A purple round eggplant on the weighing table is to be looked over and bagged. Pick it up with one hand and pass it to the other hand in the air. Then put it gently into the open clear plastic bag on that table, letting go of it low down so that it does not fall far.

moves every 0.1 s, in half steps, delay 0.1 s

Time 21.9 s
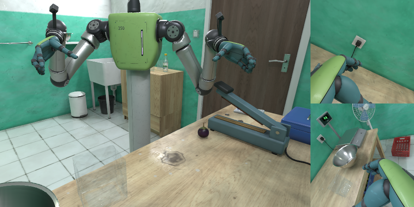C519 R417521419571552453436520426096t515488623i521606624m504606625r487607622l472604602e369555510 L565520419459540418410492542096t515512623i521394624m504394625r487393622l472396602e568568520

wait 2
Ri501500500r500489501l500498501
Ri502500500m501500500r500458494l502476507
Ri502500500m502500500r502437467l506446496
Rm502500500r503450448l507439468
Rr502477457l505462455
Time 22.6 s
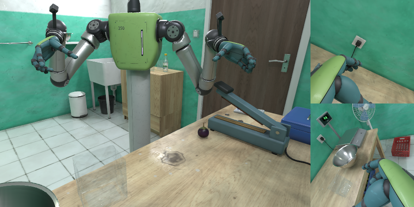C519 R417521419571552453436520426096t515488623i523605624m505606625r488562613l474576609e369555510 L565520419459540418409492542096t515512623i521394624m504394625r487393622l472396602e568568520

Rl501489465
Rl500500486
Rr500500498l500501494
Rr500500498
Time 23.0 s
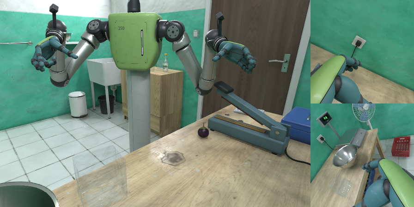C519 R417521419571552453436520426096t515488623i523606624m506606625r490539570l478538562e369555510 L565520419459540418409492542096t515512623i521394624m504394625r487393622l472396602e568568520

Rr500500498 Li501500500r500511501l500502501
Rr500500498 Li502500500m501500500r500542494l502524507
Li502500500m502500500r502563467l506554496
Rr500500498 Lr503551448l507561468
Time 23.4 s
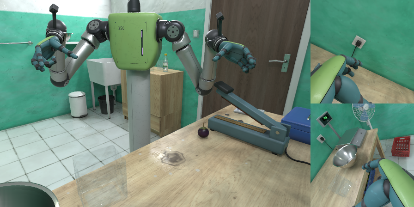C519 R417521419571552453436520426096t515488623i523606624m506606625r490539568l478539560e369555510 L565520419459540418409492542096t515512623i523395624m505394625r488438613l474423609e568568520

Rr500501499 Lr502523457l505538455
Rr500501499 Ll501510466
Ll500499484
Li501502501r500499495
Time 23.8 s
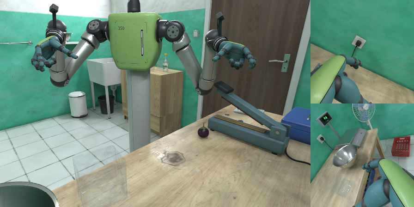C519 R417521419571552453436520426096t515488623i523606624m506606625r490540566l478539560e369555510 L565520419459540418409492542096t515512623i523394624m506394625r490461570l478461563e568568520

L498506499502502497500t500495501i500508501m500505500l501500496
L496516495506506490500i500507501
L491530491508510482500t500495501m500505500
L487540490511512476500i500499500m501500500
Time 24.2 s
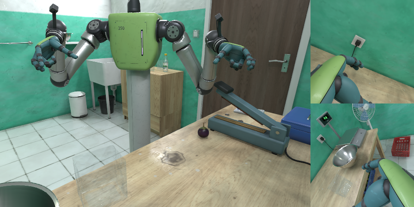C519 R417521419571552453436520426096t515488623i523606624m506606625r490540566l478539560e369555510 L564524418459546422411497545092t515507624i523402625m506399625r490460566l479461559e570568522

L483546493514516471500t500493501i500502500m500503500r500500499
L483548493515516469500t500498500i500501500m500503500r501500500
L482550495515516469500t500496501i500502500r500500499
L480550498515518469500t500501500i500499500r500500501e528480525
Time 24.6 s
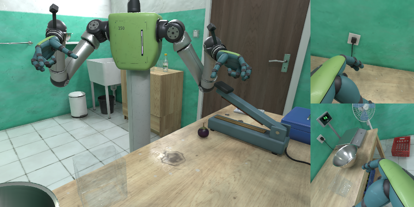C519 R417521419571552453436520426096t515488623i523606624m506606625r490540566l478539560e369555510 L561535417462563432418511556086t515503625i523403626m506402625r490460566l479461559e574565527

L480552503516518468500t500501500e530478524
L479550504514516467500e526480519
L478550506515516469500e523480515
L479550509515516469500
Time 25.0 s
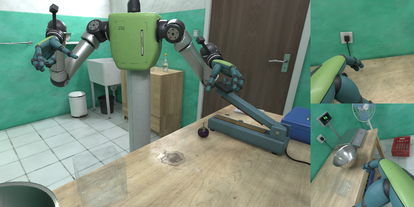C519 R417521419571552453436520426096t515488623i523606624m506606625r490540566l478539560e369555510 L557547419472578444430523568087t515504625i523402626m506402625r490460567l479461559e580560531

L480550512515518469500r500500499
L481550514516518468500
L482550515515516469500
L481548517515516469500
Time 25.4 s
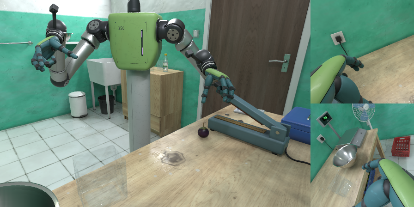C519 R417521419571552453436520426096t515488623i523606624m506606625r490540566l478539560e369555510 L553558422485589456446530579087t515504625i523402626m506402625r490460566l479461559e584556533

L483548522515516469500e523476504
L485548523516518468500
L488548525516518468500
L489546528515516469500
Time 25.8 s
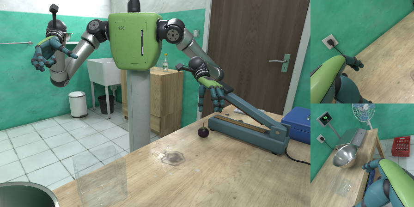C519 R417521419571552453436520426096t515488623i523606624m506606625r490540566l478539560e369555510 L550569428503595467465531588087t515504625i523402626m506402625r490460566l479461559e589551534

L492542530514514471500
L497536526512514475500
L499530522509512480500
L501524519509508484500
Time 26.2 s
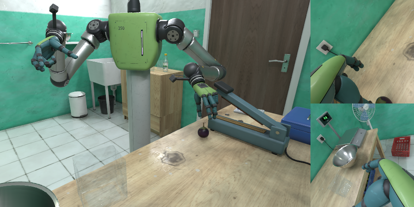C519 R417521419571552453436520426096t515488623i523606624m506606625r490540566l478539560e369555510 L550576434517595474479529593087t515504625i523402626m506402625r490460566l479461559e591549535

L502514513506506490500
hold
hold
hold
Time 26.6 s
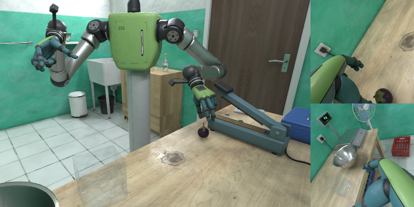C519 R417521419571552453436520426096t515488623i523606624m506606625r490540566l478539560e369555510 L551579436522595476484528595087t515504625i523402626m506402625r490460566l479461559e592547536

L495512509t500498500i500503500m500503500
L493526517t500496500i500504500m500505500e495504518
L495542518i500504500m500505500e492506523
L498554515t500497500i500504500m500505500e486510524
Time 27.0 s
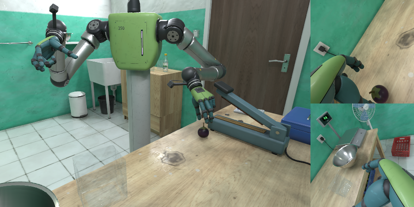C519 R417521419571552453436520426096t515488623i523606624m506606625r490540566l478539560e369555510 L550584438522595476484528595079t515500625i523406626m506406625r490460566l479461559e591548539

L501556507t500497500i500504500m500505500e485512519
L505552498t500497500i500504500m500505500
L507542495t500497500i500504500m500505500
L507530495t500497500i500504500m500505500
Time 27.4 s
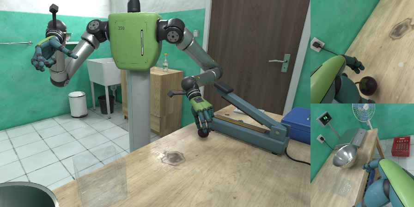C519 R417521419571552453436520426096t515488623i523606624m506606625r490540566l478539560e369555510 L550595439522595476484527595070t515497625i523411626m506412625r490460566l479461559e588551542

L504514497i500504500m500505500
L501504498t500497500i500504500m500505500
Li500504500m500505500
Lt500497500i500504500m500505500
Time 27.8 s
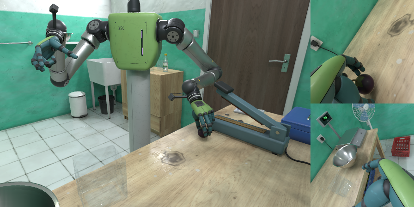C519 R417521419571552453436520426096t515488623i523606624m506606625r490540566l478539560e369555510 L551597439522595476484527595063t515495625i523415626m506418625r490460566l479461559e588551542

Lt500497500i500504500m500505500
Lt500497500i500505500m500505500
Lt500497500i500505500m500505500
Lt500497500i501505500m500505500
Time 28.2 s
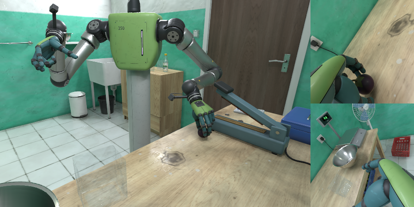C519 R417521419571552453436520426096t515488623i523606624m506606625r490540566l478539560e369555510 L551597439522595476484528595053t515491625i523422626m506425625r490460566l479461559e588551542

Lt500496500i501505500m500505500
Lt500496500i500505500m500505500
Lt500495500i500506500m500505500
Lt500495500i500506500m500502500
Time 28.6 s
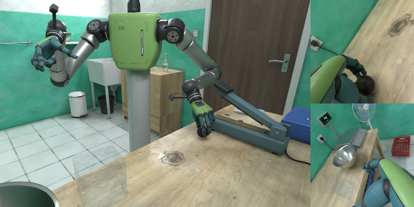C519 R417521419571552453436520426096t515488623i523606624m506606625r490540566l478539560e369555510 L551597439522595476484528595043t515487625i524428626m506430626r490460566l479461559e588551542

Lt500500499i500506500m501500500
Lt500498500i500501500m500501500
Lt500492499i499503499m500504498
Lt501486499i499505499m500507498r500500497l500500498
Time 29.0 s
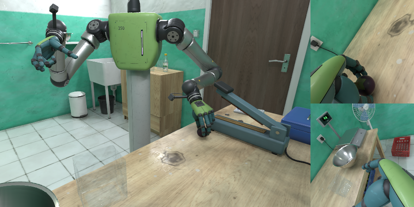C519 R417521419571552453436520426096t515488623i523606624m506606625r490540566l478539560e369555510 L551597439522595476484528595042t515487625i524431626m506430626r490460566l479461559e588551542

R501500498t500503501i500494501m500497500 L500496500t501483497i499507498m500508497
R508506493499494502500t500505501i500492501m500495500 L498478499t501484498i499507498r500500497l501500497
R517512486499488502500m500495500 L493458496t501483498i499508498m500509498r500500497
R526518478498482503500t500505501m500495500 L485438489493506501500r500500497l501499498e518484485
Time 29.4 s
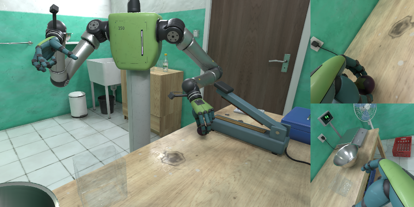C519 R419522418573552455439520423092t515492624i523598625m506602625r490540566l478539560e369555510 L550593438522595476484528595039t515485624i524432625m506431625r490460562l479461556e589551541

R533522470497478505500t500504501i500499500m500499500 L478428483485514503500r500500497l500500498
R535526467497476505500t500509502i500496501m500497501r500500498l501500498 L469428478479520504500
R536526465495474504500t500501500i501500500m500499500r500500499l501500500 L463432472476522507500m499508497r500500497l500500498
R538528461495472504500t500504500i500498500m500497500r500500499l500500499 L454440467474524506500
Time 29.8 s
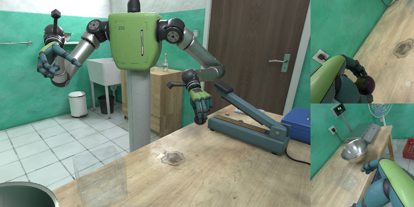C519 R427528411578554468453516413083t515499626i523595626m506599626r490540565l479539559e372554507 L543577433514591460495541591039t515485625i524432625m507432626r490460559l479461554e592547539

R537528463497474505500t500506501i500497501m500495500r500500497l500500498 L452446464474524506500e505500480
R535528462497474505500t500498499i500502500m501500500r500500501l500500501 L447452459474524506500r500499499l500499498
R538526461495474504500m500501500l500500501 L445456458474524506500
R538526461495474504500r500500502 L443460454474524506500
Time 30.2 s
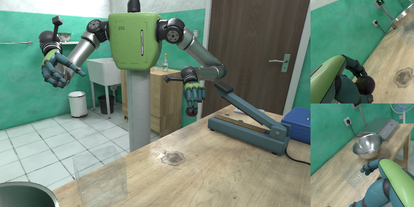C519 R435534403581556483472512405083t515499625i524597626m506597626r490540566l479539559e375552501 L532566424502581442508558581038t515485625i524432625m506432625r491459557l479460552e591549534

R537526463496474507500 L443466454476524507500t500483497r499499499l500499499
R537528463496474507500t500499500 L441470453473524508500
R538528464497474505500 L439472452473524508500
R538526464497474505500 L439476450474524506500r500498499
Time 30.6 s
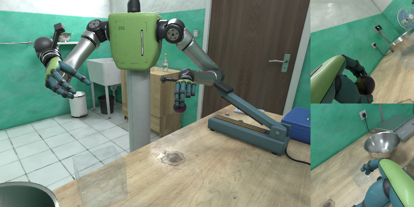C519 R443540396580560498491509401087t515496624i524598626m506597626r490540566l478539560e380548493 L518558413487568428518573566038t515485624i524432625m506432625r490459557l478459551e586556527

R541526463495474504500 L440478448474524506500
R542526466495474504500 L439482450474524506500
R543528469497474505500 L437486449474526506500
R545526473497474505500 L438490447476526507500
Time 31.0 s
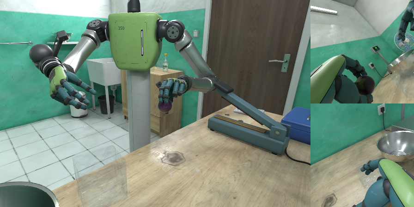C519 R452546389577563513511506401087t515496624i524598626m506597626r490540566l478539560e388542484 L504553401470552420525585546038t515485624i524432625m506432625r490457556l478459551e575564517

R546524475496474507500 L438490447476524507500
R545520481495478504500 L444494453477520508500
R542518487495480504500 L449496456478518506500
R533514493498484503500 L461498467484516505500
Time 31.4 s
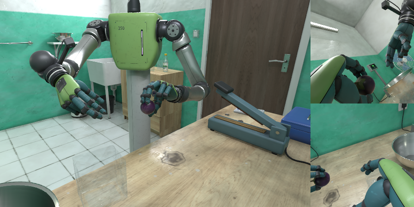C519 R461551385571566524529504404087t515496624i524598626m506597626r490540566l478539560e399536477 L490551391455536418527593527038t515485624i524432625m506432625r490457556l478459551e559571508

R524508498498490503500 L472500475489510503500
R512504500499494502500 L484500487495506502500
R503502499
hold
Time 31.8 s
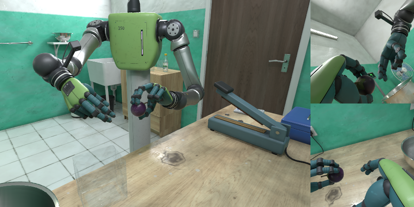C519 R464552385569567528534504406087t515496624i524598626m506597626r490540566l478539560e402533475 L486551388450531419527594520038t515485624i524432625m506432625r490457556l478459551e555572504

hold
R512500500t500503500i500498500m500498500
R525500500t500505500i500496500m500496500e504496497
R539498504t500505500m500496500e502492497
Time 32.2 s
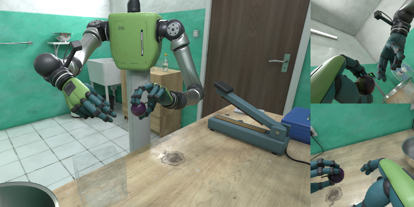C519 R467552385569567528534504406082t515499624i524595626m506596626r490540566l478539560e403533475 L486551388450532419527594520038t515485624i524432625m506432625r490457556l478459551e555572504

R548496504t500505500i500496500m500495500e503490495
R554496505t500505500i500496500m500495500e507486492
R557498504500502500500t500504500m500495500e505484491
R552498506t500504500i500496500m500495500e505482491
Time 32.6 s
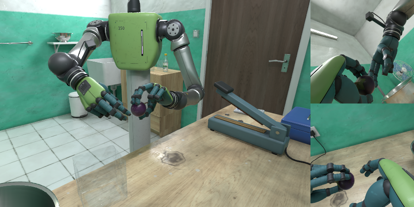C519 R477551386569567528534504406072t515504624i524591626m506590626r490540566l478539560e403531473 L486551388450532419527594520038t515485624i524432625m506432625r490457556l478459551e555572504

R543496506t500504500i500496500m500495500e507484492
R535496503t500504500m500495500e508486493
R526498503t500504500i500496500m500495500e506490494
R513500501t500504500i500496500m500495500
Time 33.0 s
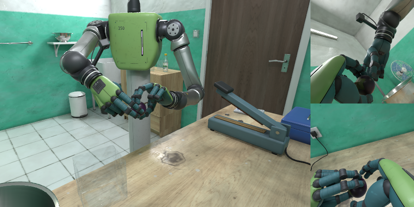C519 R486551387569567527533504406061t515509624i523586626m506583626r490540566l478539560e405527471 L486551388450532419527594520038t515485624i524432625m506432625r490457556l478459551e555572504

Rt500504500i500496500m500495500
Rt500504500i500496500m500495500
Rt500504500i500496500m500495500
Rt500504500i500496500m500494500
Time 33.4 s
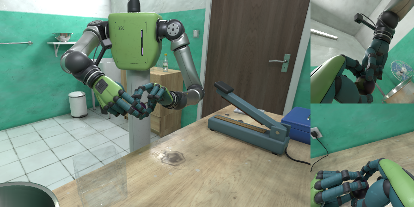C519 R487551387569567527533504406050t515514624i523581626m506577626r490540566l478539560e405526471 L486551388450532419527594520038t515485624i524432625m506432625r490457556l478459551e555572504

Rt500504500i500495500m500495500
Rt500504500i500495500m500494500
Rt500499500i500494500m500500499
Ri500494500
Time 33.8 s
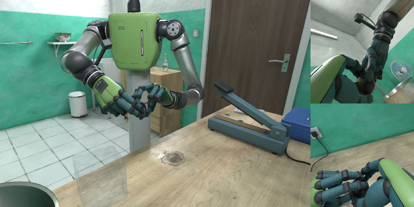C519 R487551387569567527533504406044t515515625i523575626m506574626r490540566l478539560e405526471 L486551388450532419527594520038t515485624i524432625m506432625r490457556l478459551e555572504

Ri500494500
Rt500504500i500498500m500498500
Rt500510499i500496499m500495499r500500498l501500499
Rt501515498i499494498m500493499r500500497l501500497
Rt501515497i499492498m500493498r500500497
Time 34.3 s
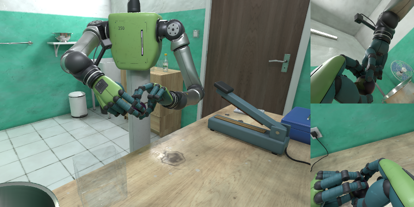C519 R487551387569567527533504406042t515516625i524572626m506573625r490540565l479539559e405526471 L486551388450532419527594520038t515485624i524432625m506432625r490457556l478459551e555572504

Rt501515497i499491498m500492498r500500497l501500497 Lt499487499i499505499m500506499
Rt500513498i499492498r500500497 L502500501t500496500i500502500m500502500
Rt500510499i499493499m500494499r500500497l501501498 Lt500501500i500499500m500499500
Rr500500497l500500498 L504500500t500501500i500499500
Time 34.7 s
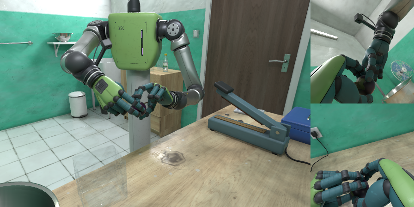C519 R487551387569567527533504406040t515517624i524572625m506573625r490540561l479539555e405526471 L486551388450532419527594520041t515487625i524431626m506431626r490457556l478459551e555572504

R496498500l500500498 L507500499t500501500i500498500m500498500
R482496492r500501497l500500498e488490498 L517498503t500502500i500498500m500498500
R466494483499500502500e481480494 L530496508t500505500i500493500m500493500r500501501l500501501
R459492475494508506500t501512498i500495499m500494498l500501498e475480495 L549494518t500509499i499485499m500486499r500501502
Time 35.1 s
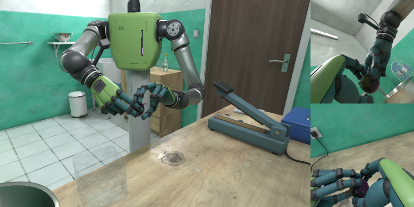C519 R483550385569567527533504406039t515517624i523570625m506572625r490540558l479540553e403524471 L490550388450532419527594520047t515489625i524427626m506427626r490457556l478459551e558571506

R465494472490516513500 L561490530t500509499i500484499m500485499r500502506l500501504
R474494469488520518500t501511498r500501499l500501499 L563486542t500504500i500490500r500501504
R476498468487522520500 L556484552t500499500i500497500m500495500l501501506
R479498468486524522500 L543484558r500502503
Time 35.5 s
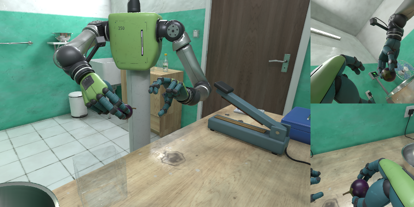C519 R476550378563577511519499402039t515517624i524570625m506572625r490541557l478541551e399520470 L504548397450532419527594521069t515497624i524412625m506413625r490459561l478460555e568568516

R482498467485524519500i499496499r499502499l500501500 L531486556r500502503l501501504e522492556
R484500463485524519500 L521488544r500501503l500500502
R486502464486524522500 L512490532r500500502
R488506464486524522500t501512498 L506496517
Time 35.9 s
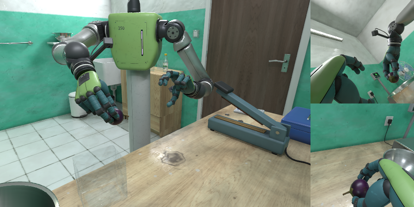C519 R472550369551586492502490401039t515517624i524570625m506572625r490543556l478542551e399516469 L509545407450532419527594521068t515495624i524412625m506412625r490461564l478461559e572566526

R488508464486524522500t501514498i499495499m500493498 Lr500499501
R490510465487524520500t501515498i499494499m500492498e528476491 Lr500499501
R492512466485524519500e534472489 L498500499
R492516466484524521500e546482491
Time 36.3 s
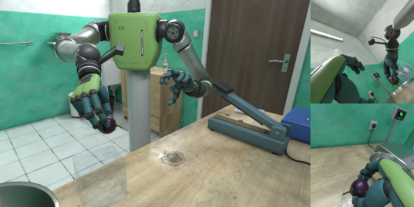C519 R469553361534591475487478403039t515518624i523571625m506572625r490543556l478542551e405512467 L509545408450532419527594521068t515495624i524412625m506412625r490460566l478461559e572566526

R492522468486524522500
R496526475488522518500
R500528484489520516500
R500528491490516513500
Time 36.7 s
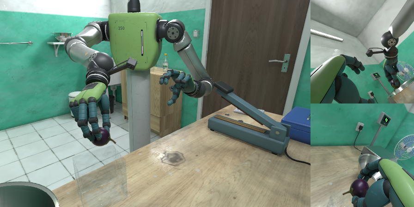C519 R467558355516591462476466409039t515518624i523570625m506572625r490543556l478542551e417512466 L509545408450532419527594521068t515495624i524412625m506412625r490460566l478461559e572566526

R502520497492512510500
Rt500510499i500496499m500494498
hold
R497502501
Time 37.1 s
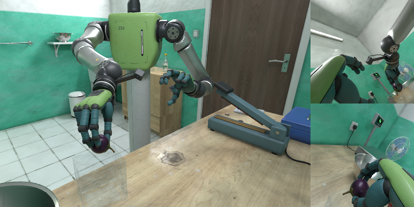C519 R467560354510590458473462412039t515517625i524570625m506572625r490543556l478542551e421513467 L509545408450532419527594521068t515495624i524412625m506412625r490460566l478461559e572566526

hold
hold
hold
R500512500
R498528499502500501500
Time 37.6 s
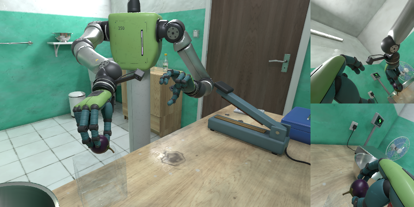C519 R467560354510590458473462412039t515517625i524570625m506572625r490543556l478542551e421514467 L509545408450532419527594521068t515495624i524412625m506412625r490460566l478461559e572566526

R498542499502498501500
R500550500501496503500
R502554501501494503500
R502550501500490504500
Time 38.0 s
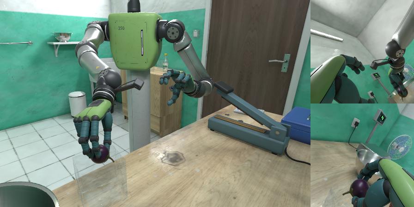C519 R466570354510591459475463411039t515517625i524570625m506572625r490543556l478542551e426518469 L509545408450532419527594521068t515495624i524412625m506412625r490460566l478461559e572566526

R502544508502486513500
R501536514504484521500
R503528520511484522500t500512498i499495499m500494499
R502524522518486517500
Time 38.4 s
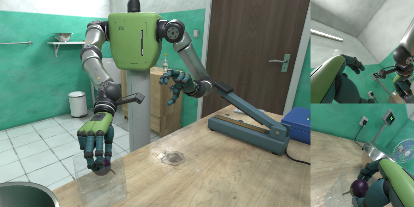C519 R467579356504593463488463408039t515517625i524570625m506572625r490543556l478542551e428521470 L509545408450532419527594521068t515495624i524412625m506412625r490460566l478461559e572566526

R501524514511490509500
R502528508503492499500
R500530509502494497500
R499530511504494497500
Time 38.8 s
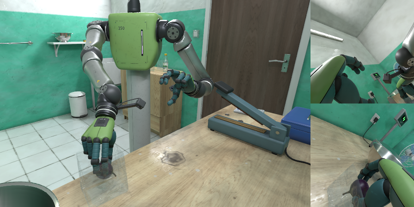C519 R467585360502595469497469405039t515517624i524570625m506572626r490543556l478542551e428523471 L509545408450532419527594521068t515495624i524412625m506412625r490460566l478461559e572566526

R500528509502494501500
R499526506498496499500
R500520504498496499500
R499514502498498499500
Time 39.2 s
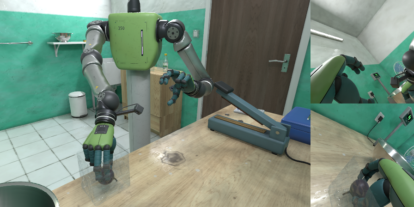C519 R467591361504595470500470405039t515517624i524570625m506572626r490543556l478542551e427526472 L509545408450532419527594521068t515495624i524412625m506412625r490460566l478461559e572566526

R502506501
hold
hold
hold
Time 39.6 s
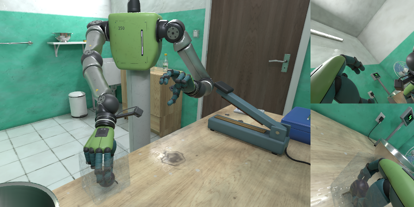C519 R467592362504595469501469405039t515517624i524570625m506572626r490543556l478542551e428526472 L509545408450532419527594521068t515495624i524412625m506412625r490460566l478461559e572566526

hold
R500498500t500508499i500499500m500497499r500499502l500499501
R500496500t500501500i500506501m500504500r500499504l500499502
R500494500t500495500i500511500m500509500r501497507l501498507
R498486499t500494500i500510500m500509500r500498508
R498474499r500499505e475484491
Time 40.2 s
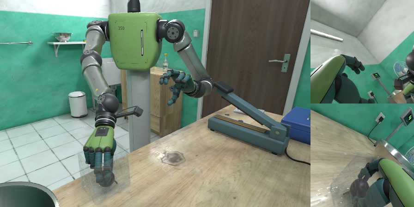C519 R467592362504595469501469405045t515517624i524576626m506577626r490541560l478540554e427526472 L509545408450532419527594521068t515495624i524412625m506412625r490460566l478461559e572566526

R500462500t500498500m500502500r500500502l500499502
R502454501r500500501l500500501
R502446501r500500501l500500501
R500442500
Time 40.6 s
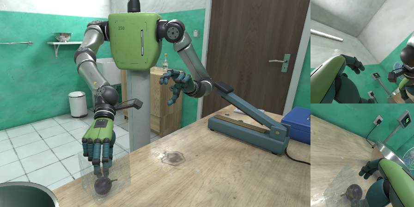C519 R467583362504595469501469405056t515512624i524582626m506582626r490540565l478539559e418522469 L509545408450532419527594521068t515495624i524412625m506412625r490460566l478461559e572566526

R498432499
R499422502499498502500e466460488
R497414510499496502500e454454488
R495408520500494500500e445454492
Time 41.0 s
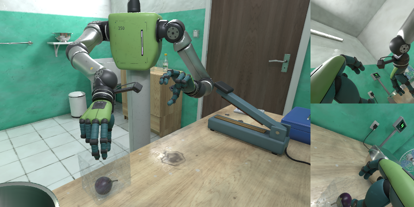C519 R467567362504595468502468405056t515512624i524582626m506582626r490540566l478539559e410513467 L509545408450532419526594521068t515495624i524412625m506412625r490460566l478461559e572566526

R491412532500492500500e433460497
R487418543499490502500e427462503
R484434549499488502500e429468508
R486448550499490502500
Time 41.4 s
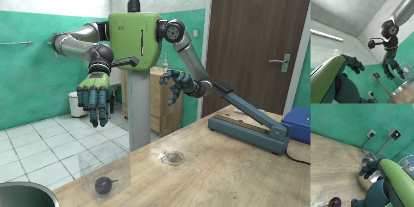C519 R464549370505595468508468406056t515512624i524582626m506582626r490540566l478539559e395505467 L509545408450532419526594520068t515495624i524412625m506412625r490460566l478461559e572566526

R487464543499492502500
R490476534500494500500
R495488518
R499496506
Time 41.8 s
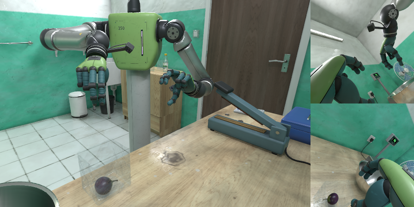C519 R462541378506594467513467407056t515512624i524582626m506582626r490540566l478539559e387503469 L509545408450532419527594520068t515495624i524412625m506412625r490460566l478461559e572566526

hold
hold
hold
hold
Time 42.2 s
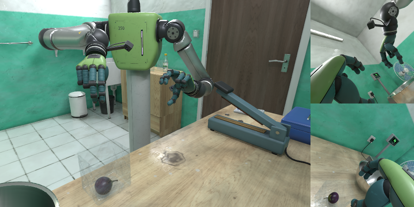C519 R462541379506594468513467406056t515512624i524582626m506582626r490540566l478539559e387503469 L509545408450532419527594521068t515495624i524412625m506412625r490460566l478461559e572566526

hold
hold
hold
hold
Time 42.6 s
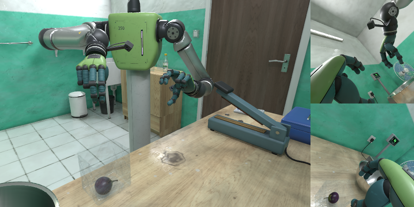C519 R462541378506594468513467406056t515512624i524582626m506582626r490540566l478539559e387503469 L509545408450532419527594521068t515495624i524412625m506412625r490460566l478461559e572566526

done
